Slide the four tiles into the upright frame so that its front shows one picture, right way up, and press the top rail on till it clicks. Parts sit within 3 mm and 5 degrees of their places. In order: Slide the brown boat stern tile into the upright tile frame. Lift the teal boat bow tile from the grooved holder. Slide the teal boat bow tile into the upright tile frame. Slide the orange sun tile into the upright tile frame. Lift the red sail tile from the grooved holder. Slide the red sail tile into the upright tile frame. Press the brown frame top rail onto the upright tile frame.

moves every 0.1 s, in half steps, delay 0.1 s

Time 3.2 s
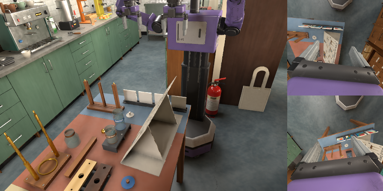C534 R475574552500600500590500456094e455557624 L532568485500600500590500456094e610527511

hold
B505500498
B518500492
B533500485
B546499480
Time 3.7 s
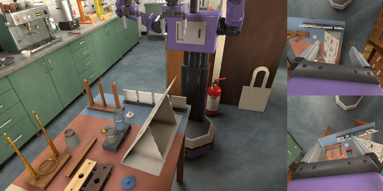C534 R474573551500600499589500455094e454557622 L529567483499600499589500455094e608527508

B551499478
B550499479
B541499483
B526500488
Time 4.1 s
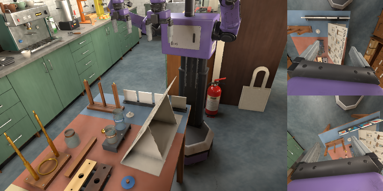C534 R461574538500600500587500450094e446557612 L513569466500600500587500450094e593527489

hold
hold
hold
hold
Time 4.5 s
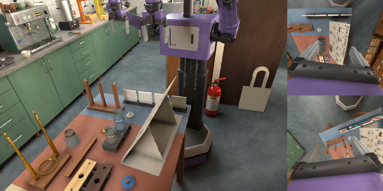C534 R458573536500600500586500448094e444557609 L508568464500600500586500448094e588527483

hold
hold
hold
hold
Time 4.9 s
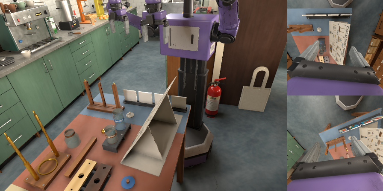C534 R457574535500600500586500449094e444557609 L507568463500600500586500449094e588527483

hold
hold
hold
hold
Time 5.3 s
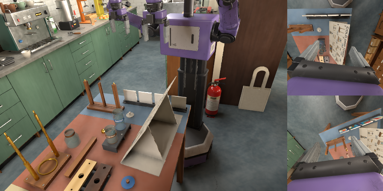C534 R458574536500600500586500449094e444557609 L508568463500600500586500449094e588527483

R510510492500490500460 L507510501500508500500
R524522482500478500460 L515522503500518500500
R543544463500460500461 L529544503500536500500
R560562447500446500500 L541564500500550500500
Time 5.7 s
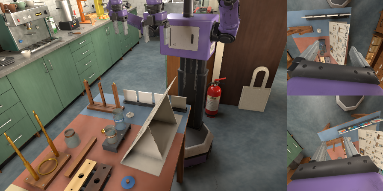C534 R459575535500600500588500453054e444557608 L509570464500600500584500445094e590527482

R569576435500434500500 L550580500500562500500e563524445
R576582431500428500500 L554586502500568500500
R578584430499424498500 L555586504500570500500
R579586432497424499500e487508414 L556586506502570499500
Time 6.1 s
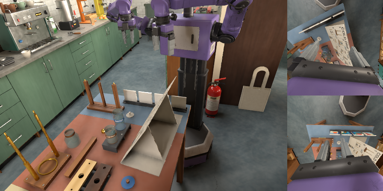C534 R471589523500600501600501492034e441557599 L517584464500600500556500417094e600531474

R579586432497424499500e489514406 L554586507502570499500
R578586430497424499500 L554588507502568499500
R580586429499424498500 L555588504500568500500e552560453
R580586429499424498500 L555588504500568500500e551564456
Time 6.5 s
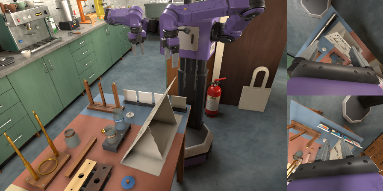C534 R485603511499600501593500536034e440558583 L527599465500600500518500402094e609539465

R580586429499424498500 L553584505500568500500e549564460
R579586432497424499500 L550580504500564500500e544560469
R575590434496426497500 L540564503500552500500e536548478
R573596437496430497500 L529546503500536500500e525536487
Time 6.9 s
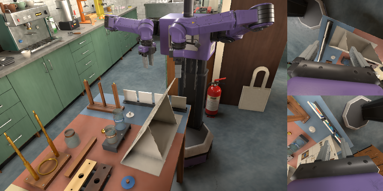C534 R498618499499600501568500573034e441563563 L536614466500600500478500402094e618549458

R562604446499442498500 L515524503500520500500
R548610458497454499500e525576434
R532612471497468499500e517580456 L501502502
R520608482497480499500e511574474
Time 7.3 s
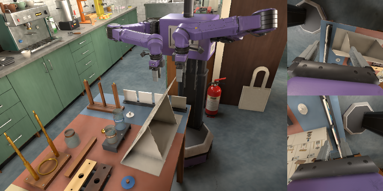C534 R508636490500600501540499592034e446574548 L539618466499600500466500406094e622554456

R510592492e508558486
R503570496e503542496
R499540498
R500518500
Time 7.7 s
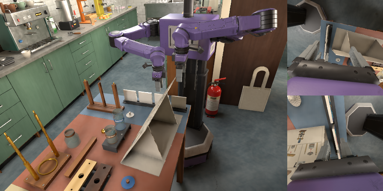C534 R510651489500600500534500594034e448585544 L538618466500600500466500406094e622554456

hold
hold
hold
R500512500
R500524500
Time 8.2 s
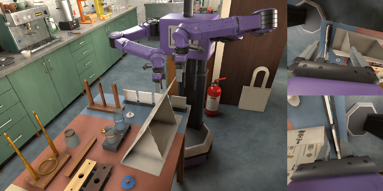C534 R510652489500600500534500594034e448587544 L538618466500600500466500406094e622554456

R500544500
R500556500500498500500e507534496
R501556502e504536500
R501546502e504530500
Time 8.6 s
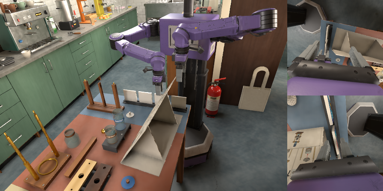C534 R510659489500600500534500594034e449590544 L538618466500600500466500406094e622554456

R500528500e503518501
hold
hold
R500500500500500500466
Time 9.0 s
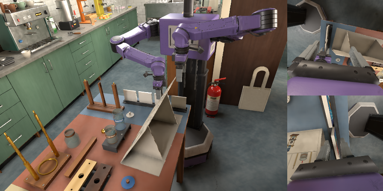C534 R510665489500600500533500594034e449594544 L538618466500600500466500406094e622554456

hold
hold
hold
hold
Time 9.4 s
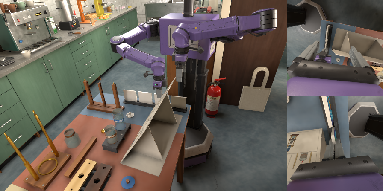C534 R510665489500600500533500594007e449594544 L538618466500600500466500406094e622554456

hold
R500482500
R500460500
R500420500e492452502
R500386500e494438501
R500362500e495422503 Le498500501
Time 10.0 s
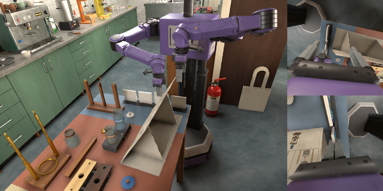C534 R510659489500600500533500594008e448590544 L538618466500600500466500406094e622554456

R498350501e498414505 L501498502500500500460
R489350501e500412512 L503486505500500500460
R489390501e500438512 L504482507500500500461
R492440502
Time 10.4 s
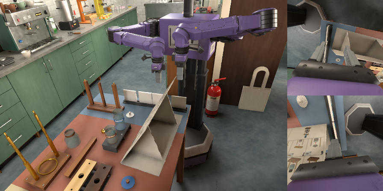C534 R510634489500600499533500594000e448576545 L539618466500600500466500406054e622554456

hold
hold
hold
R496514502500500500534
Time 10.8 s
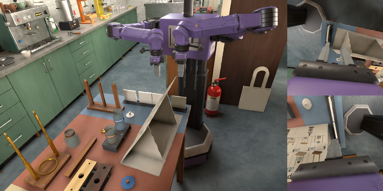C534 R509627489500600500533500594000e447572547 L539616467500600500466500406034e622553457

R494530506
R490560508
R488584507e493548504
R491598505e496564500
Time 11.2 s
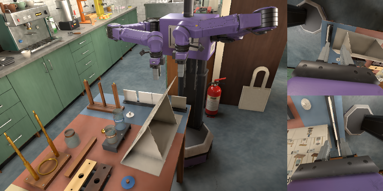C534 R508632489500600500533500594034e447574547 L539616467500600500466500406034e622553457

R495600503e497562499 Le500500500
R498582501e500552500
R501560502
R501532502
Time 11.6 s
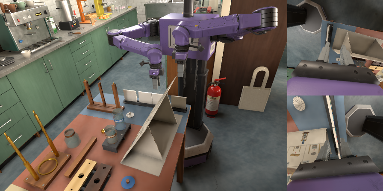C534 R506648490500600500533499594034e446584547 L539616467500600500466500406034e622553457

R501514502500502500500
hold
hold
hold
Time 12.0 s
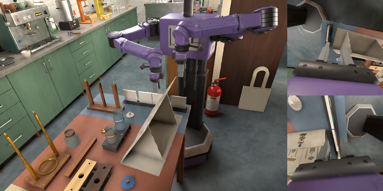C534 R507652490500600500534500594034e446587547 L539616467500600500466500406034e622553457

R500512500
R500526500
R500546500
R499558498498500501500e504538500
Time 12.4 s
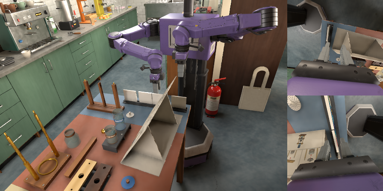C534 R507654490500600500534500594034e446588547 L539616467500600500466500406034e622553457

R502556499
R502544499
R500526500
R500512500
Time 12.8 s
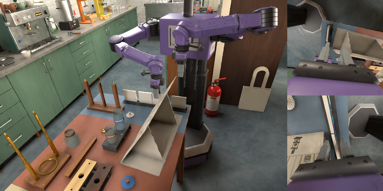C534 R507664490500600500534500594034e447593547 L539616467500600500466500406034e622553457

hold
R500500500500500500466
hold
hold
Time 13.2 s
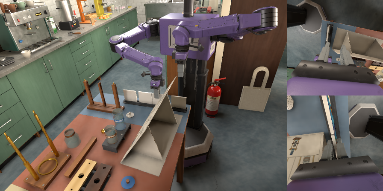C534 R507665490500600500534500594007e447594547 L539616467500600500466500406034e622553457

R500500500
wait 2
R500484500
R500462500
R500424500e494458501
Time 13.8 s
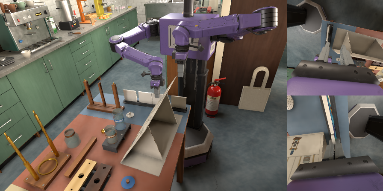C534 R507664490500600500534500594007e447594547 L539616467500600500466500406034e622553457

R500390500e491444505
R501364502e495426503 Le500500500
R500352500e499416503 L501496502
R492350502e500414509 L503486505
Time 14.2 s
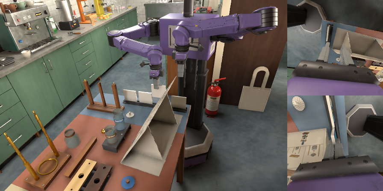C534 R506645490500600499534501594007e446585547 L539616467500600500466500406034e622553457

R480352502e499418519 L502472512
R455360504e492426536 L482466530
R428374505e485440552 L457470546
R396400509e478462564 L423496558
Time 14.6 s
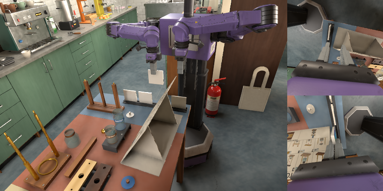C534 R502620490500600500534501594007e445571551 L538612470499600500466500406034e622551458

R371430509e473484572 L398524563
R355458511e471506573 L383546562
R350478509 L379556562
R348490510 L381558561e366524526
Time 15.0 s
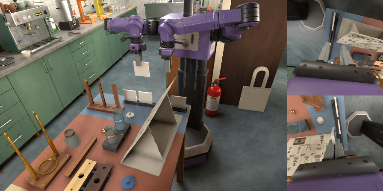C534 R484609491500600500534500594007e441567562 L523614479500600500466500406034e604548459

R349494512 L381558563e370532533
R347494513 L387562560e377542538
R346494511 L394568556e386548542
R345496512 L409582545e405556538
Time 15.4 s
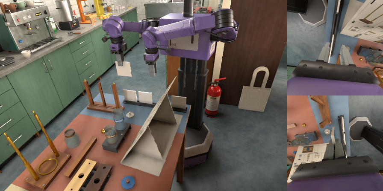C534 R455607493500600500534500594007e437570573 L501625490501600500466500406034e581553465

R346496511 L429594537e421560534
R348496510 L452604524e442564523
R351496511 L471602514
R355504511 L487586505
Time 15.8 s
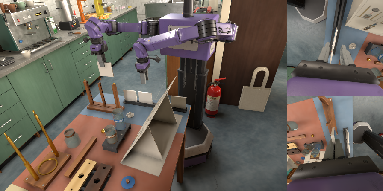C534 R428607495501600500534500594007e436573576 L489641496501600500466500406034e566562471

R369514510 L496566500
R406528508 L500538500
R448536505
R480528502
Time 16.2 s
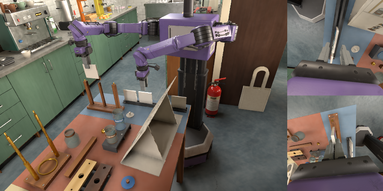C534 R408610496501600500534500594007e437574573 L487652497500600500466500406034e563569472

hold
hold
L500500500
hold
hold
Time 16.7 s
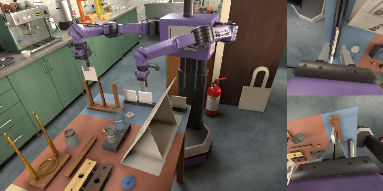C534 R407613497500600500534500594007e436576573 L488652497500600500466500406034e563569472

R500508500 L500512500
R503516501500498500500e497514499 L500526500
R503526501 L500546500e491532500
R501534502 L500558500
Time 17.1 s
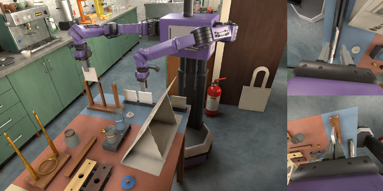C534 R407614497500600500533500594007e436576573 L487655497500600500466500406034e562570472

R500550500 L500558500
R500566500 L500546500
R500588500 L500528500500500500500
R500602500 L500512500500500500466
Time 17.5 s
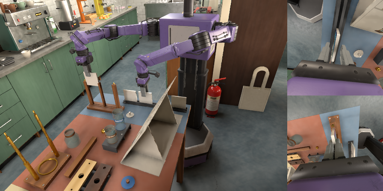C534 R407624497500600500533500594007e436580574 L487664497500600500466500406034e561576472

R502610499e499544503
R502612499
R502612499
R500608500
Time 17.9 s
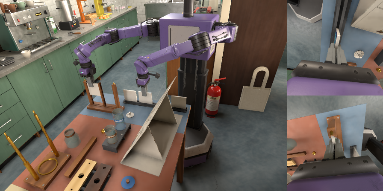C534 R407643497500600500533500594007e436587575 L487665497500600500466500406007e560577473

R500592500 L502500499
R500572500
R502550499
R502534499e504518498
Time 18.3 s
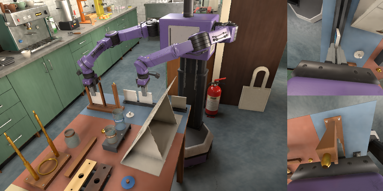C534 R406658497500600500533500594007e436592575 L487665497500600500466500406007e561577473

R502520499
hold
R500504500
hold
hold
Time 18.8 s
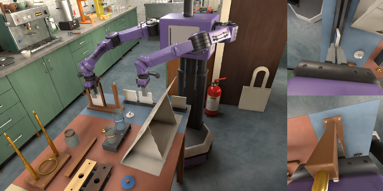C534 R407661497500600500533500594007e437594574 L487665497500600500466500406007e561577473

R500504500500500500527
hold
hold
hold
R501490502 L500492500
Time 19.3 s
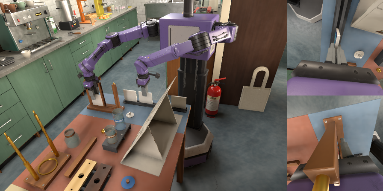C534 R407662496500600500533500594034e437595574 L487665497500600500466500406007e561577472

R501476502 L500478500
R500448500 L500450500
R500414500 L500418500e513458495
R502382499 L500390500e519446494
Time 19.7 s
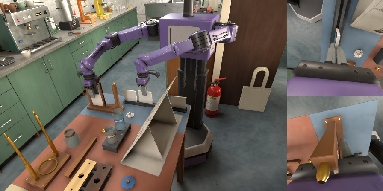C534 R406658497500600500533500594034e436593575 L487662497500600500466500406007e561574472

R503364501 L500370500501500502500e525434495
R503356501 L500364500502498512500e541428487
R503354501502500499500 L500364500507496530500e567432468
R519360501502500495500 L501376502512492546500e590446453
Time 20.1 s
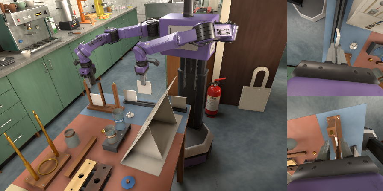C534 R407637497500600499533501594034e436586576 L487641497497600500467500406007e565564471

R547368502500498487500 L501394502516490558500e605466442
R584390504495494475500 L503412501517488564500e610486442
R616418507491492464500 L503424501519490567500
R638444511492490456500 L501430502520490566500
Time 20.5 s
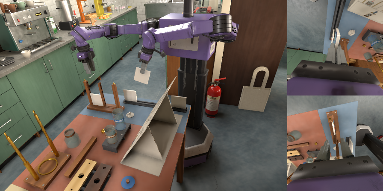C534 R413614497506600498532500595034e436577576 L487622497467594507473497404007e582556462

R650460511490490453500 L502434504519490565500e600520461
R656466510489490451500 L504444503519492556500
R658468509488490449500e497516531 L504456503514496542500
R654466511487490450500 L503472501510498526500
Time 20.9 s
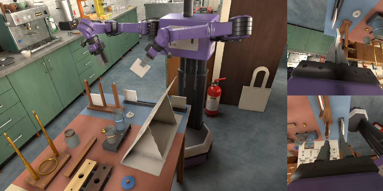C534 R437606499531595493526498596034e435576582 L487611497433574513480498402007e599559455

R647468511487490450500 L501486502
R625472511489492458500
R595478507492494468500
R560486506495496478500
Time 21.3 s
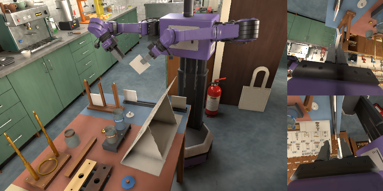C534 R462600500555583489520499598034e435578587 L488607497425565515481500402007e604561454

R530492502
hold
R504498500
L500498500
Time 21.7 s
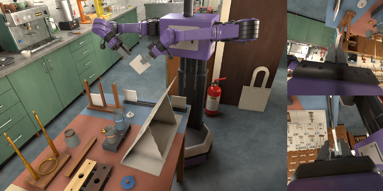C534 R470599501563577488519500598034e435579589 L488608497425565515481500402007e604561454

hold
L500498500499500503500
hold
R504506500
R512516498
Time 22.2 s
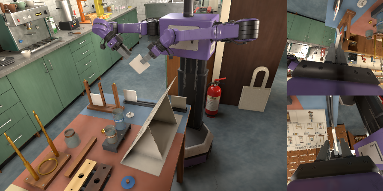C534 R470599501563577488519500598034e435579588 L487607497425564515481500402007e604561454

R522528495
R535542492
R536546491500502500500
R533542493
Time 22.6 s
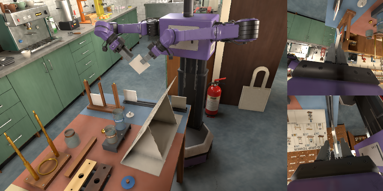C534 R473602501563577488519500598034e435580588 L487607497425564515481500402007e604561454

R523528496
R512514498
hold
hold
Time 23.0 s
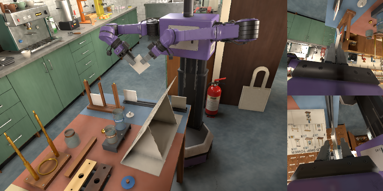C534 R478608499563577488519500598034e435581588 L487607497425564515481500402007e604561454

R502500499499500498466
hold
hold
hold
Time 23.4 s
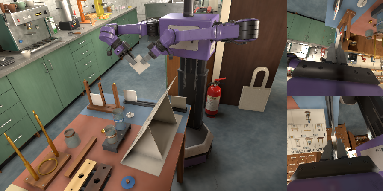C534 R478609499564576488519500598007e435582588 L487607497425564515481500402007e604561454

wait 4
L501500502500500500527
hold
hold
hold
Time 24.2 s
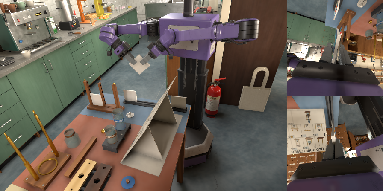C534 R478609499564576487519500598007e435582588 L487607497425564515481500402034e604561454

R493498504 L508494498
R480496504501500502500 L520482496
R454494503502502508500e501498497 L548470487499500494500
R422492495507504521500e500492484 L582464478494502485500e575478504
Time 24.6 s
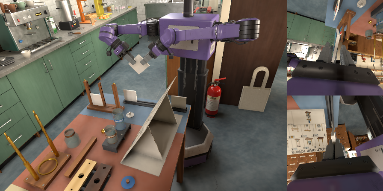C534 R477609499564576488519500598007e435581589 L489606497425564515481500402034e605561454

R393492483511506537500e501484468 L607480466488504470500e582476508
R373494472516510550500 L622512461480506452500e564472513
R363496463517512561500 L625542454476508436500e540468515
R358496461518514566500 L626558451474510428500e519466517
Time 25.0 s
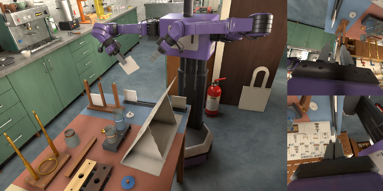C534 R461607497549587490523498597007e435579584 L505603492435575511479497402034e618557455

R359500463517514564500 L626562451475510425500e506466515
R370508466515514560500 L626560451477512424500e495466516
R397520474511510549500 L614550458480510431500e489470513
R436530483507506533500 L590538464485508447500
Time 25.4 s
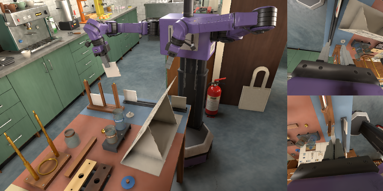C534 R437608491514599498531498595007e437574573 L526613484472596502472493404034e621552457

R468528492 L558522477490506465500
L530512488
L511504496497500490500
R501500502498500501500
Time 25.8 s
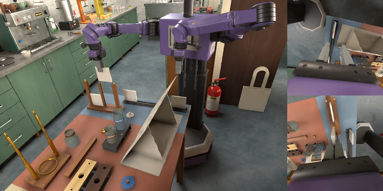C534 R429612489500600501534499594007e437575570 L538618480495600496466494406034e620549459

hold
R502500499
hold
R500500500
R500508500
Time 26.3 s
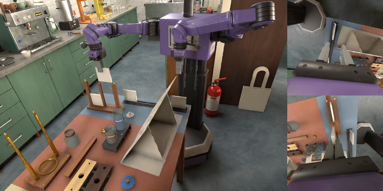C534 R429613489500600500534500594007e437575571 L538618479497600495467494406034e619548459

R500516500499500498500
R502526499
R500532500
R500550500
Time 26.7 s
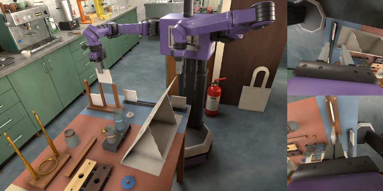C534 R429615489500600499534500594007e437576571 L538618479497600495467494406034e619548459

R500568500
R500588500
R500602500e498544505 Le502500499
R500610500e499550503
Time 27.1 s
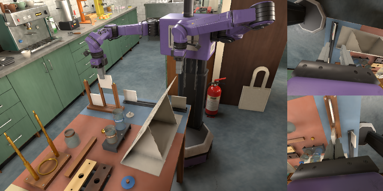C534 R429626489500600499534500594007e436580572 L538618480497600495467494406034e619548459

R500614500
R500612500
R500610500
R502592499
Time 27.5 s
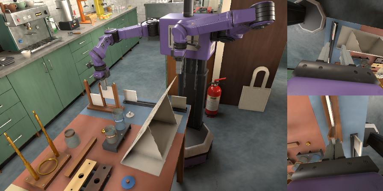C534 R429645489501600500534500594007e436588572 L538618480497600495467494406034e619548459

R502572499e504532495
R500550500
R500534500
R500520500
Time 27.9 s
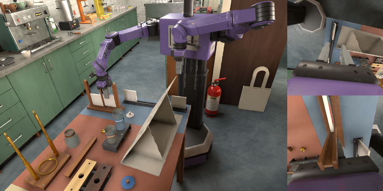C534 R429659489501600500534500594007e437593572 L538618479497600495467494406034e619548459

hold
hold
hold
R500502500500500500527
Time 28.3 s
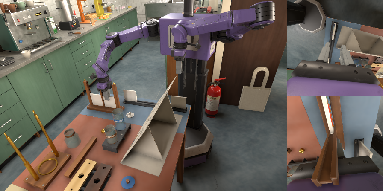C534 R429662489500600499534500594007e437594571 L538618480497600495467494406034e619548459

hold
R500502500
hold
R500496500
R500484500
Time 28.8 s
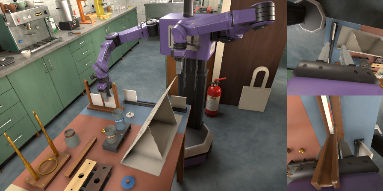C534 R429662489501600499534500594034e437594571 L538618479497600495467494406034e619548459

R500464500
R500432500
R500400500
R500374500e496458500
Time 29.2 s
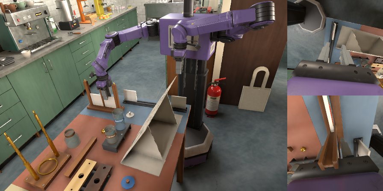C534 R429657489500600499534501594034e437592572 L538618479497600495467494406034e619548459

R503362501
R503358501502500499500
R506360503
R531384519e500454512
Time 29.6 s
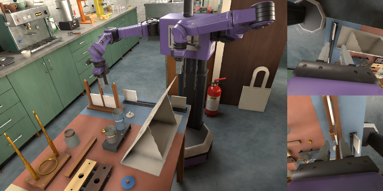C534 R429634489500600499534501594034e436584573 L538618479497600495467494406034e619548459

R563418536e497466529
R588474552e494490544
R602522561e494508551
R602560561503500501500
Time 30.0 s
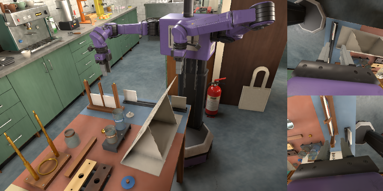C534 R435619492500600499534501594034e436578577 L538618479497600495467495406034e619548459

R595578557
R581592547
R564600538
R544604526
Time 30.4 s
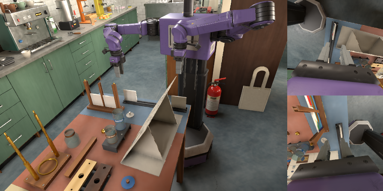C534 R453630503499600500534500594034e435581585 L538618479497600495467494406034e619548459

R527602517
R514586508e501532502 L500500500
R506564503e501528502
R503536501
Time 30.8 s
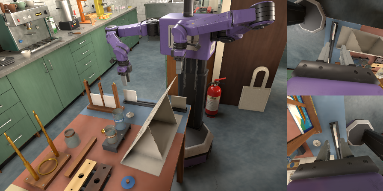C534 R459648507500600500534500594034e435586586 L538618479497600495467494406034e619548459

hold
hold
hold
hold
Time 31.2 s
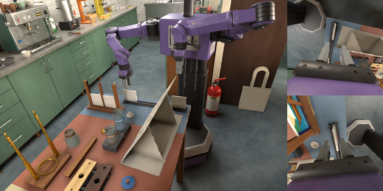C534 R460652507500600500534500594034e435588586 L538618479497600495467494406034e619548459

R500512500
R500526500
R501546502
R501558502
R501556502
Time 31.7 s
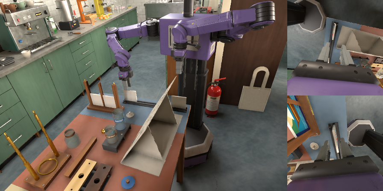C534 R460656507500600500534500594034e435589586 L538618479497600495467494406034e619548459

R498544501
R498526501
hold
hold
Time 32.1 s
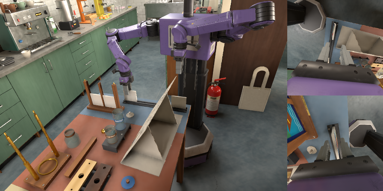C534 R459664507500600500534500594034e435592585 L538618479497600495467494406034e619548459

R501500502498500501466
hold
hold
hold
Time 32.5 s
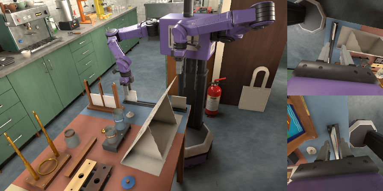C534 R459665507499600500534500594034e435592586 L538618479497600495467494406034e619548459

hold
hold
hold
hold
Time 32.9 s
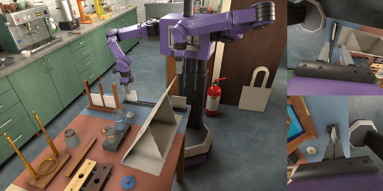C534 R459665507499600500534501594007e435592586 L538618479497600495467494406034e619548459

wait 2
R500484500 L500514500
R500462500 L501530502
R499422498e498478508 L503560501501502497500
R499388498e498468508 L503582501
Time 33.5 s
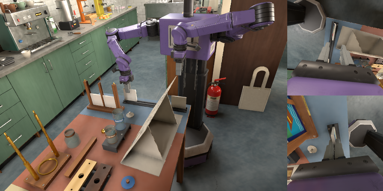C534 R459662507500600500534501594007e435591586 L538620479497600495467494406034e619549458

R502362499e498460508 L501600502
R499352498e497456504 L501606502
R493348495502500499500 L501604502
R481350490 L501598502e474554482
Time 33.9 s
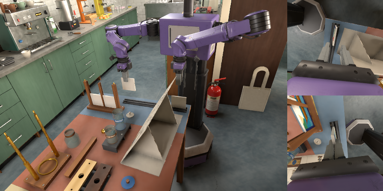C534 R459638507499600499534501594007e435585588 L538638480499600496466495406034e614555455

R460358476 L501578502
R436374462 L502558499
R411398446 L502532499
R394426435 L500514500
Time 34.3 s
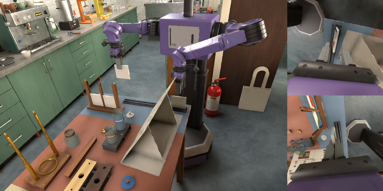C534 R452615503500600500534500594007e435576584 L539651480499600495466495406034e611563453

R385460431e508490436
R389490435e508506436
R418518454
R453532473
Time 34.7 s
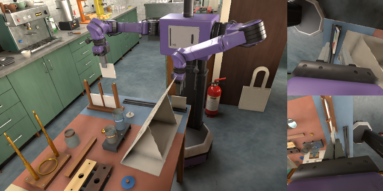C534 R433608491501600501534499594007e437573574 L538652480498600495466495406034e610564452

R481528490
hold
hold
R500502500
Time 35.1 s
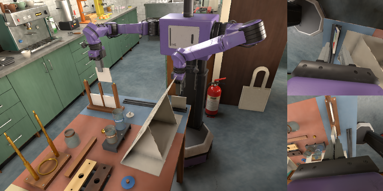C534 R429612489500600500534500594007e437575571 L538652480498600495466495406034e610564452

hold
hold
R502506499 L500512500
R502514499 L500526500
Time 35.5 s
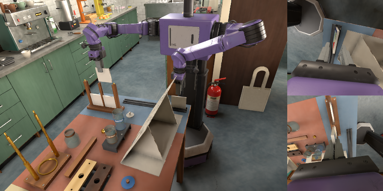C534 R429613489500600500534500594007e437576571 L538652480498600495466495406034e610564452

R501524497 L500546500
R501532497 L500558500e485538493
R501544497 L502556499
R500558500 L503546501
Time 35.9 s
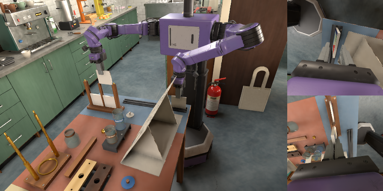C534 R429617489500600500534500594007e437577571 L538660480499600495466495406034e608567452

R500580500e496540509 L500528500
R500590500 L500512500498500501466
R500584500
R502564499 L500500500
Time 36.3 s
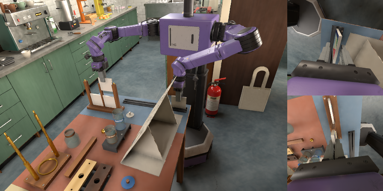C534 R429631489500600500534500594007e436583572 L538665480498600495466495406016e607571451

R502544499
R502530499
R500518500
hold
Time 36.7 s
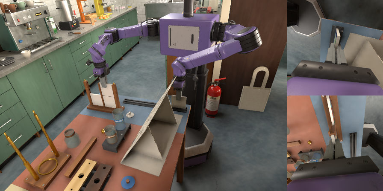C534 R429639489500600500534500594007e436586572 L538665480498600495466494406007e607571451

hold
hold
R500506500500500500527
hold
hold
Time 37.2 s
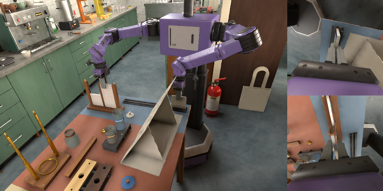C534 R429639489500600500534500594033e436586572 L539665480498600495466494406007e607571451

hold
R500488500 L500490500
R500472500 L500474500
R500442500e499480498 L500442500
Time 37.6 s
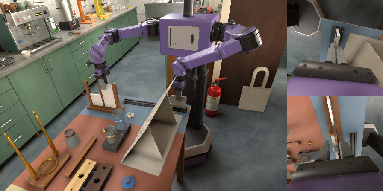C534 R429639489500600500534500594034e436586572 L538664480498600495466494406007e607571451

R503406501e502470495 L500406500e528450510
R513382507495500491500 L496374502502500504500e540438515
R533372518488502474500 L492356507504500507500e548440517
R554390532480504456500 L476358515512500521500
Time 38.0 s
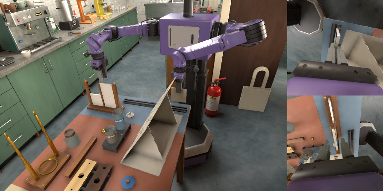C534 R429626489501600499534501594034e436582572 L538651479497600495466494406007e611563452

R569416542475504441500 L454374528519504540500
R579444548471504431500 L433398536526504556500
R581460549470504428500 L424422540529506566500
R582468551470504428500 L422438540532506571500e560562492
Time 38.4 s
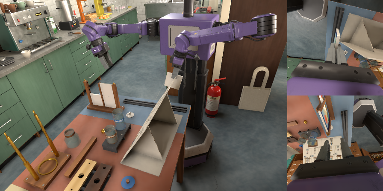C534 R442609496534592483537503593034e435579583 L530627484474596506466497406007e621559454

R582470551470504428500 L422446540533506573500e554572491
R581468552471504427500 L425448541533504573500e544576492
R579466553470502425500 L426448540533504573500
R576466552471502427500 L426448540533504573500
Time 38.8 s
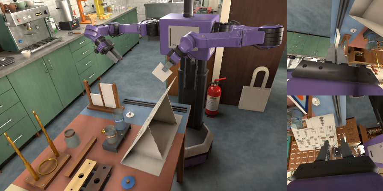C534 R456604505568566468540503591034e436583601 L517618491438574524463500407007e630569453

R572466552471502427500 L428446539531504574500
R562470546476502436500e519500551 L430446538531504574500e490578494
R547476536481502449500e516498537 L434444538531504574500e477586495
R529484523488502466500 L436444537532506571500e466608500
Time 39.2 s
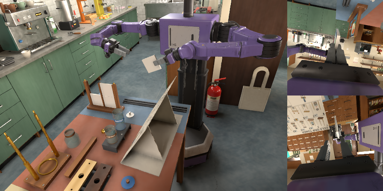C534 R468598513587529460542501591034e441583615 L504609498415537537461500408007e631581452

R516492512 L440444535532506571500e454622507
L448452531528504564500e449614512
L461462524523502551500e455586513
L476474515516500533500e467554511
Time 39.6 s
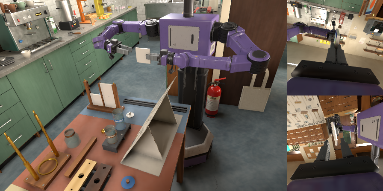C534 R470596515589518458543500590034e443583619 L494600504410495542458500409007e624599452

Le483528507
L496494502504500507500
R500500500
hold
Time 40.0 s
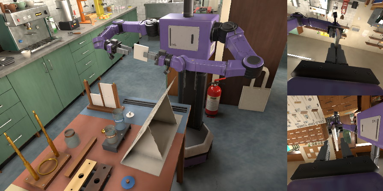C534 R470596515589517458543500590034e443583619 L492598505411483542458500409007e620605453

hold
R511502496 L501500502
R524504489500498500500
R542508481
R553510476
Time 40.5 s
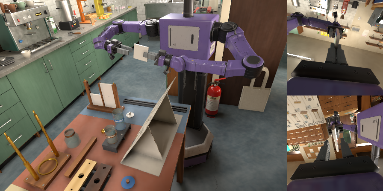C534 R472597515589517458543500590034e443583619 L492598505411483542458500409007e619605453

R551508477
R541506482
R524504489
R511502496
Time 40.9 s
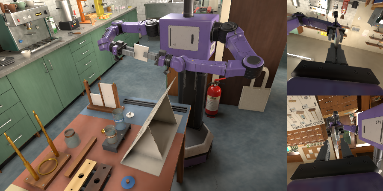C534 R480598511589517459542500591034e442584617 L492598505411483542458500409007e619605453

hold
R502500499499500498466
hold
R500500500
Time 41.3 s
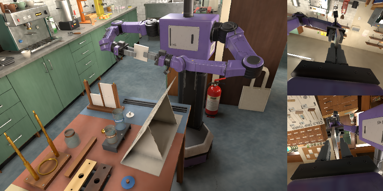C534 R481599510589517459542500591016e442584616 L492598505411483542458500409007e619605453

hold
hold
hold
L501498502500500500527
hold
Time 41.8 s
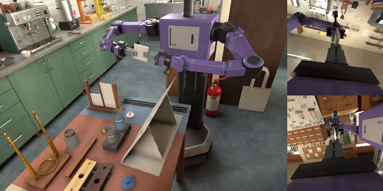C534 R481599510590517459542500591007e442584616 L492598505411483542458500409010e619605453

hold
hold
R495498503 L507502496
R481494508501500502500 L519504489
R456496508503500510500 L545510478499500498500
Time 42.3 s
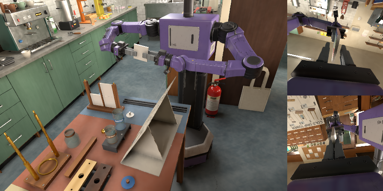C534 R481599510590517459542500591007e442584616 L492598505411483542458500409034e620605453

R428500503509498525500 L577516465496502493500
R412506493514498538500 L592522459491502484500e593400504
R412510484517498543500 L588524461485504472500e590380510
R416512480518500545500 L576524468480506463500
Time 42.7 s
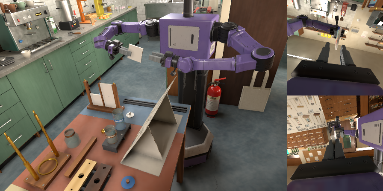C534 R471599511587529460541501591007e441584615 L502601500410488542457500409034e631594453

R420512480518500545500 L569524471478506460500
R420512480517500543500e481498449 L565524473477506458500
R420512480517500543500e484500445 L563524473476504456500
R415512478519498547500 L566524471475506454500
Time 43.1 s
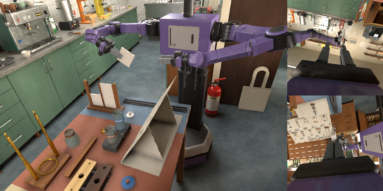C534 R457601508577554465540502592007e438583606 L515605495412512545454499411034e642571457

R405514477522498552500 L573528467474506448500
R395514475523498558500 L576526463474506448500e477328604
R385514474525498562500 L566522466476504456500e467354602
R381514474526498563500 L547514474483502468500e465396581
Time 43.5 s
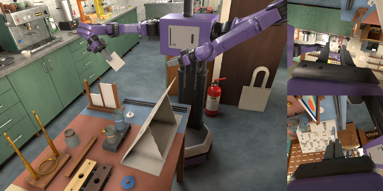C534 R441603504557578474538503593007e436582595 L527609491421542544451499413034e643543469

R378512473527496565500 L526508486e474442548
R380514472527496565500
R384520472527496563500
R403528478523498554500
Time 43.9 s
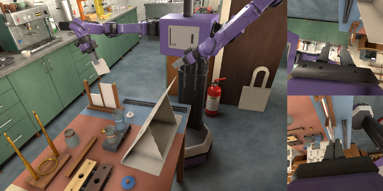C534 R420606499525596489535502594007e435578580 L533611488428555541450500413034e639530480

R435534485516498537500
R465534494507498521500
hold
hold
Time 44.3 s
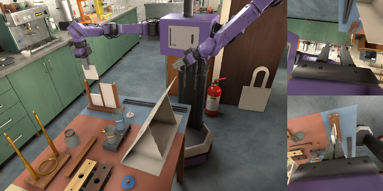C534 R407611496501600500533500594007e436577572 L533611487428555541450500413034e638530480

R502502499
hold
hold
R499508503
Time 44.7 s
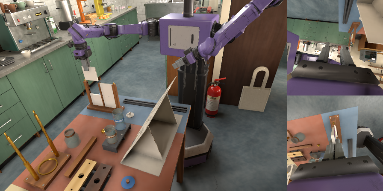C534 R407613496500600500533501594007e436578572 L533611487428556541450500413034e638530480

R500516504502502499500
R500524504
R501530502
R500544500e497524504
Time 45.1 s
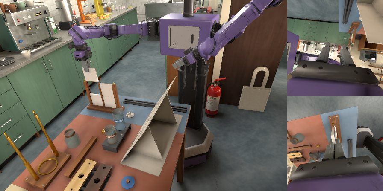C534 R407615497500600500534500594007e436578573 L533611487428556541450500413034e638530480

R500560500e498532508
R500578500e499538507
R501588502
R501580502
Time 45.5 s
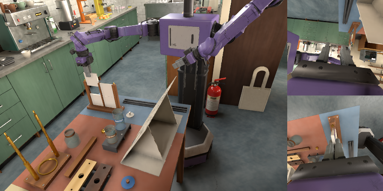C534 R407625497500600500534500594007e436583574 L533611487428556541450500413034e638530480

R503564501
R502544499
R503532501
hold
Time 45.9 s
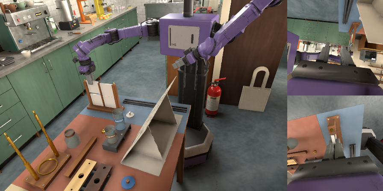C534 R407637497500600500534500594007e436587575 L533611487428556541450500413034e638530480

R500508500
hold
hold
hold
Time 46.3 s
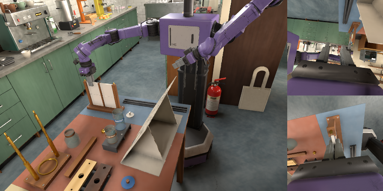C534 R407639497500600500534500594007e436588575 L533611487428556541450500413034e638530480

hold
R500504500500500500527
hold
R500502500
hold
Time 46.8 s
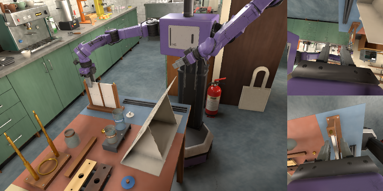C534 R407639497500600500534500594034e436588575 L533611487428556541450500413034e638530480

R500492500
R500480500
R500458500
R502430499
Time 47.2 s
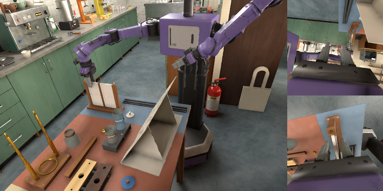C534 R407638497500600500534500594034e436588575 L533611487428556541450500413034e638530480

R503414489e502472483
R507408471e508472464
R508424461
R508446461
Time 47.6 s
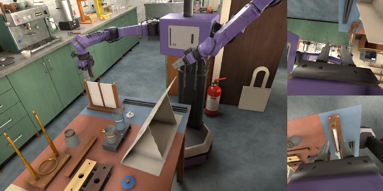C534 R407625495500600500534500594034e436583573 L533611488428556541450500413034e638530480

R505470472
hold
hold
hold
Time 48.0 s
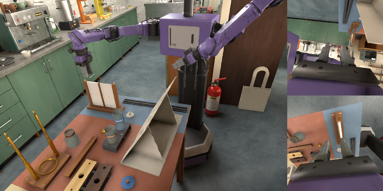C534 R408618490500600500534500594034e438580566 L533611487428555542450500413034e638530480

hold
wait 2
R499500503
B500500502
R498500505 L502500499 B500500503
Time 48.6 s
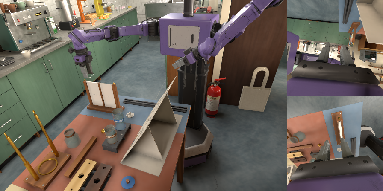C534 R408618490500600500534500594034e438580566 L533611487428556542450500413034e638530480

R498500505 L504500498500498500500 B500500505
R498500508500502500500 L505500497 B501500506
R496500509 B501500507
R494500515500502500500 L504500498500498500500 B501500507
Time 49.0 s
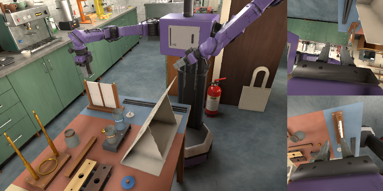C534 R409618489500600500533500594034e437580565 L535611487427556540452500412034e640530481

R492500518500504500500 L504500498 B501500509
R492498523 L504500500 B501500510
R491498525500504500500 L504500500 B501500511
R489500529500504500500 L504500500500498500500 B501500512
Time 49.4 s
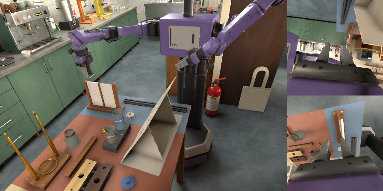C534 R409618487500600500532500595034e437580564 L537611485426556537455500411034e642530483

R486500533500506500500 L504500498 B501500513
R485500535500506500500 L504500498 B501500514
R484500538500506500500 L504500500 B501500515
R484500541502506499500 L504500500 B501500517
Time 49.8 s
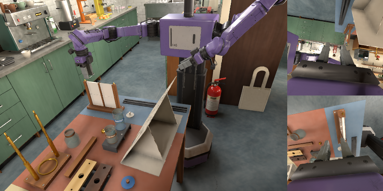C534 R410618486500600500532500595034e435580564 L541611483424556534459500409034e646530486

R481500545502508499500 L504500500500498500500 B501500518
R480500547500508500500 L504500498 B501500518
R478500551500508500500 B502500518
R477500554500508500500 L502498499 B502500519
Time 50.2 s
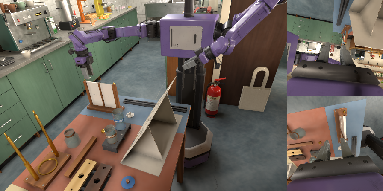C534 R411618484500600500531500595034e434580563 L545611482422556530464500407034e651530490

R476500556500510500500e493508549 L502498499 B502500520
R476500556500510500500 L504500500 B502500521
R475498559500510500500 L504500500500498500500 B502500522
R475498562502510499500 L504500500 B501500523
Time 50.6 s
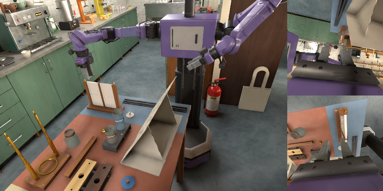C534 R411618483500600500530500595034e432581563 L551611479421556525470500405034e655529494

R472500565502510499500 B501500523
R471500568502512499500 L503500501 B502500524
R469500569500512500500 B503500524
R468500567500512500500 B502500524
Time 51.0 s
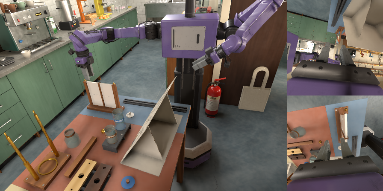C534 R412618483500600500530500596034e432581562 L558611478419555518478500402034e660529500

R468500570500512500500 B502500524
R468498575500512500500 B502500525
R468498575502512499500 L503500501 B502500525
R468500575502512499500 B502500525
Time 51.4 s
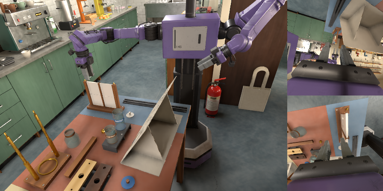C534 R412618482500600500530500596034e431581562 L563611476418556513484500401034e664529506

R467500573502512499500 B502500525
R468500575500512500500 B502500525
R468500575500512500500 B502500526
R468500575500512500500 L501498502 B502500526
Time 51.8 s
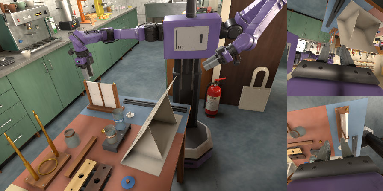C534 R412618482500600500529500596034e432581561 L571611475417556506492500400034e668529513

R468500575500512500500 B502500525
R466500576502514499500 B502500525
R466500576502514499500 B502500525
R466500576502514499500 B502500524
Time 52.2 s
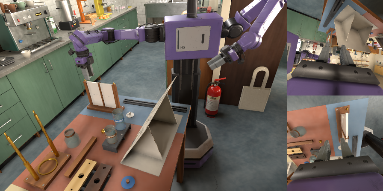C534 R412618482500600500529500596034e433582561 L578611475417556500500500400034e672529520

R466500576500512500500 B502500524
R468500575500512500500 L497500499 B502500524
R469500572500512500500e513498557 B502500523
R469498572500512500500 B502500522
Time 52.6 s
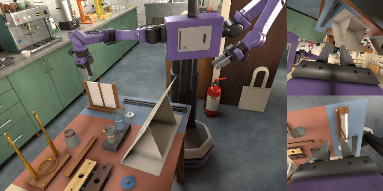C534 R412618483500600500530500596034e436583561 L584611475417556494507500400034e675529527

R469500569501512502500 B502500522
R471500568503512501500 B502500522
R472500565502510499500 L498500501 B502500521
R471500564502510499500 B502500520
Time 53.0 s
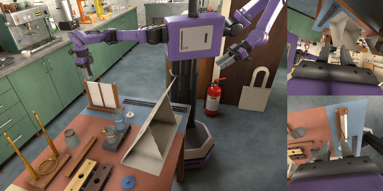C534 R411618483500600500530500595034e438583560 L589611475418556488514500401034e677529533

R471500564500510500500 L497500499 B502500519
R472500561500510500500 L497500499500502500500 B501500518
R475500559500510500500 L497500499 B501500517
R476500556500510500500 L497500499 B501500517
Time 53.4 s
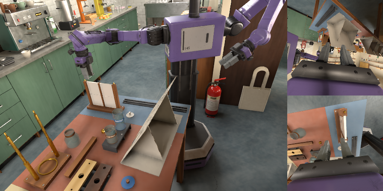C534 R410618484500600500531500595034e441584560 L594611475418556484519500402034e678529538

R479500553500510500500 L497500499 B502500516
R479500548500508500500 B501500515
R480500547500508500500 L497500499 B501500514
R480498547500508500500 L496500500500502500500 B501500513
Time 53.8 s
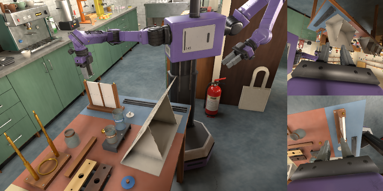C534 R410618485500600500531500595034e443584559 L598611476419556480524500403034e679529542

R481498545500508500500 B501500511
R483500539 L496500497 B501500510
R483500536502506499500 L496500497 B501500509
R488500532500506500500 B501500508
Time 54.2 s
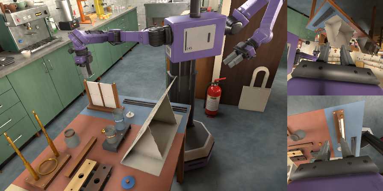C534 R409618487500600500532500595034e446585560 L600611477420556478526500403034e680529545

R489500529501506502500 L497500499500502500500 B501500507
R491500525 L497500499 B500500506
R491500521500504500500 L497500499e499504498 B500500505
R492500518 L496500500e500504500 B500500504
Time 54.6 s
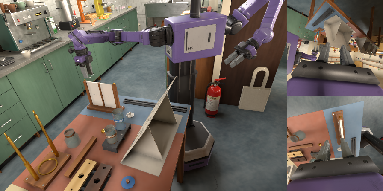C534 R409618489500600500533500594034e447585560 L601611477420556477527500404034e680529546

R493500515 L495498498500502500500e499504498
R495498512500502500500
R495500512 L496500497
hold
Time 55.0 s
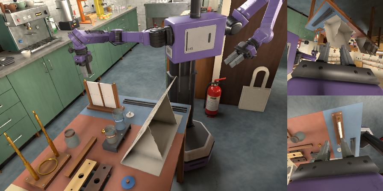C534 R408618490500600500534500594034e448585560 L601611477420556477527500404034e680530546

R497500506 L497500499
hold
hold
L500500500
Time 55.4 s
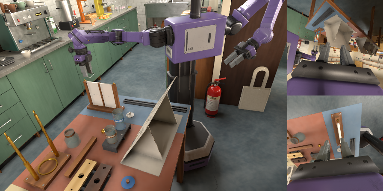C534 R407618491500600500534500594034e448585561 L601611476420556477527500404034e680530546

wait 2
R500506484498508501506
R501514461494518501500
R502526424488534502500
R500538391484548504500
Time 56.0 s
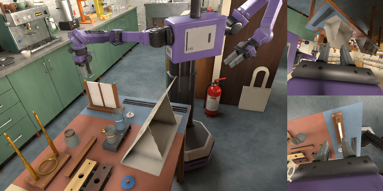C534 R407619489500600499538501592040e448586560 L601611477420556477527500404034e680530546

R500546368481560503500
R500550354478564501500e475518425
R500550350475566500500e478516423
R500550350472568499500e481510419
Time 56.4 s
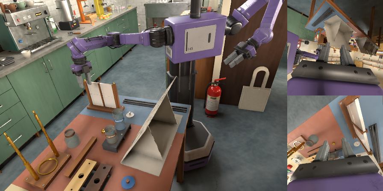C534 R407626469497599489565510575040e444588549 L601611476420556477527500404034e680530546

R500550350471568497500e484502417
R502550349471568493500e489498413
R502550349470566491500e493494408
R501548347469566490500e499490402
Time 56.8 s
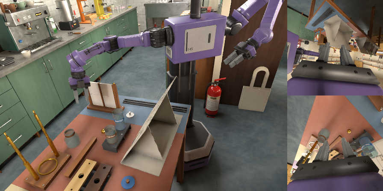C534 R407634446493597478587517546040e440588534 L601611476420556477527500404034e680530546

R500550350468564488500
R500550350467564486500
R500556354469562485500
R500564363469556485500
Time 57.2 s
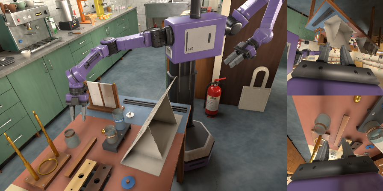C534 R407644417488593464599513502040e441586516 L601611476420556477527500404034e680530546

R500582388474546487500
R499594419479534491500
R499588453487520493500
R499568478492510498500
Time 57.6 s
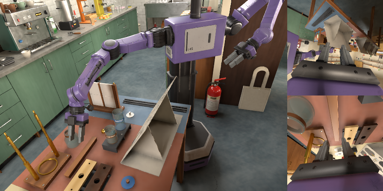C534 R408657397485588455596502472040e447586496 L601611476420556477527500404034e680530546

R498540492
hold
hold
hold
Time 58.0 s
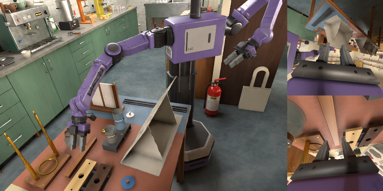C534 R408666393484587453595500468040e450588490 L601611476420556477527500404034e680530546

hold
R501514502
R501530502
R501552502
R501564502500502500500
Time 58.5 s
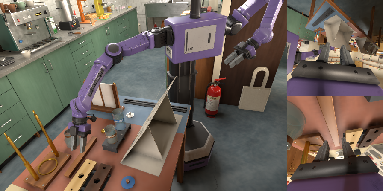C534 R408669394484587453595500467040e451589489 L601611476420556477527500404034e680530546

R500562500
R500550500
R500530500
hold
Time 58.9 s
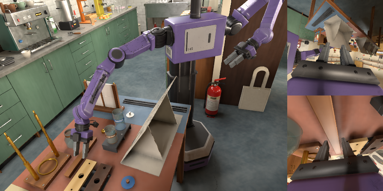C534 R408679394483587453594500467040e455594485 L601611476420556477527500404034e680530546

hold
R501500502500500500460
hold
hold
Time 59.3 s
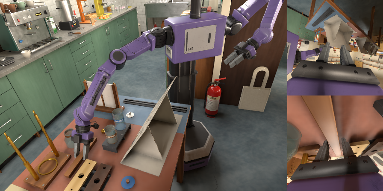C534 R408680394483586453594500467040e455595484 L601611476420556477527500404034e680530546

hold
R500500500
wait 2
R500484500
R500462500
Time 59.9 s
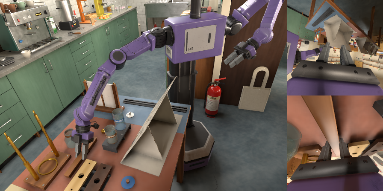C534 R408681394483587453594500467027e455595484 L601611476420556477527500404034e680530546

R499422503
R503388510
R504364520
R507356533500498500500
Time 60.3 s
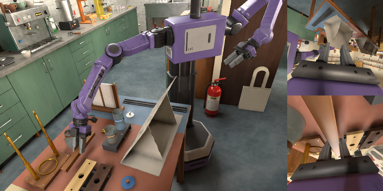C534 R408667394483587453594500467027e451589489 L601611476420556477527500404034e680530546

R507358546502494499500
R509364561504488500500e465506599
R512382585509476500500e472514599
R516400608513460502500e480518605
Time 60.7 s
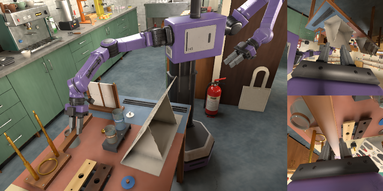C534 R409643403486587453596500471027e443586506 L601611476420556477527500404034e680530546

R518428629514444501500
R522450641516432500500
R523466647515426499500
R525472646512424498500
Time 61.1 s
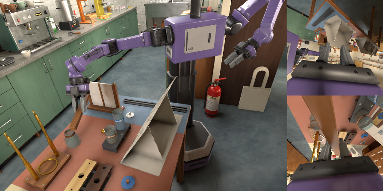C534 R413631425499591458600503503027e440590525 L601611476420556477527500404034e680530546

R525474646510422497500
R526474648506422494500
R526474648503422494500
R526472648500422491500e521512571
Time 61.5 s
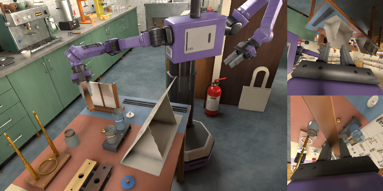C534 R417627450517592466589501546027e442594541 L601611476420556477527500404034e680530546

R526472648497422490500
R524472649493422488500
R524480644491424487500
R523490633490430485500
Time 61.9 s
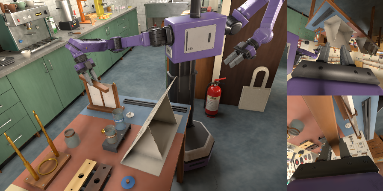C534 R421623475536590475559499580027e446596554 L601611476420556477527500404034e680529546

R516508596492450489500
R508524557496470493500
R504524523
hold
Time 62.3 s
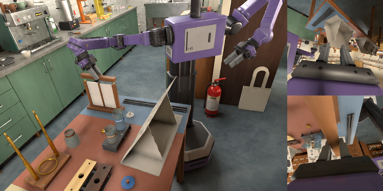C534 R423624491547587483535500594027e450594563 L601611477420556477527500404034e680529546

hold
hold
hold
hold
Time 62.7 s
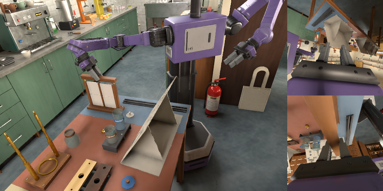C534 R423625491547587483534500594027e450595563 L601611476420556477527500404034e680529546

R498506501e501512497
R496512502
R496516502499498498500
R498518501
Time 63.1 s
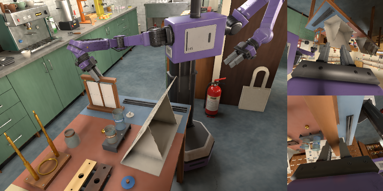C534 R423627491547587483534500594027e451597563 L601611476420556477527500404034e680530546

R498518501
R500516500
R500512500
hold
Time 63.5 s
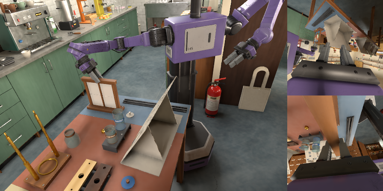C534 R423630491548586483533500594027e451599562 L601611476420556477527500404034e680530546

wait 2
R500510500
R500516500
R501524502
R501530502
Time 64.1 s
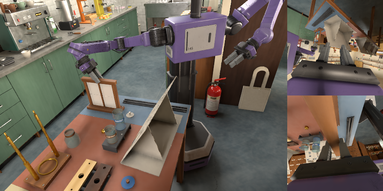C534 R423630491547586483533500594027e451599562 L601611477420555477527500404034e680529546

R499532503
R499528503503500501500
hold
hold
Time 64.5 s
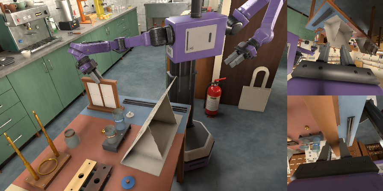C534 R423630491547586482533501594027e451600562 L602611477420555477527500404034e680530546

R499514503
R499502503
R499496503
R499492503
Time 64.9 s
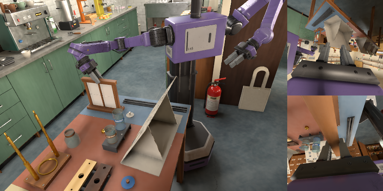C534 R423630491547586483533501594027e451600562 L601611476420555477527500404034e680530546

hold
hold
hold
R499492503500500500531
hold
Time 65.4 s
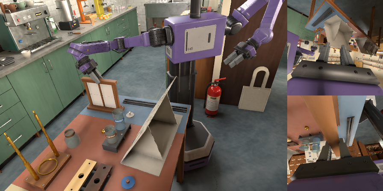C534 R423630491547586483533500594027e451599563 L601611476420556477527500404034e680529546

hold
hold
R501496497
R502486499
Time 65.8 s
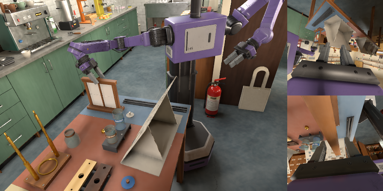C534 R423629491547586483533500594058e451598563 L601611477420556477527500404034e680529546

R502464499
R501440502
R500420500e491444500
R500412500e493440499
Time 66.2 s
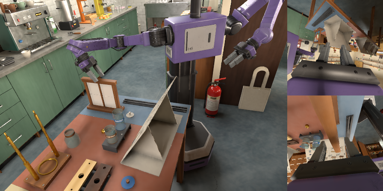C534 R423624491547586483533500594058e450594563 L601611476420556477527500404034e680530546

R502420499e495446498
R500438500
R500462500
hold
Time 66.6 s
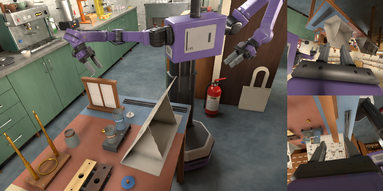C534 R423610491547587483533500594058e449585563 L601611476420556477527500404034e680529545

hold
hold
hold
hold
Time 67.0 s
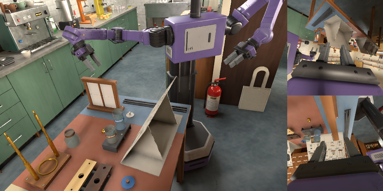C534 R423608491547586483533500594058e449583562 L601611476420556477527500404034e680529546

hold
hold
hold
hold
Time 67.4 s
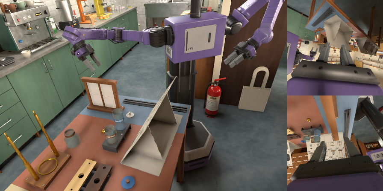C534 R423608491547586483533500594058e449583562 L601611476420556477527500404034e680529546

hold
hold
hold
hold
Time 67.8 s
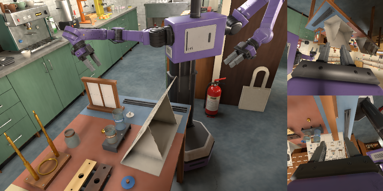C534 R423608491547586483533500594058e449583562 L601611476420556477527500404034e680529546

done
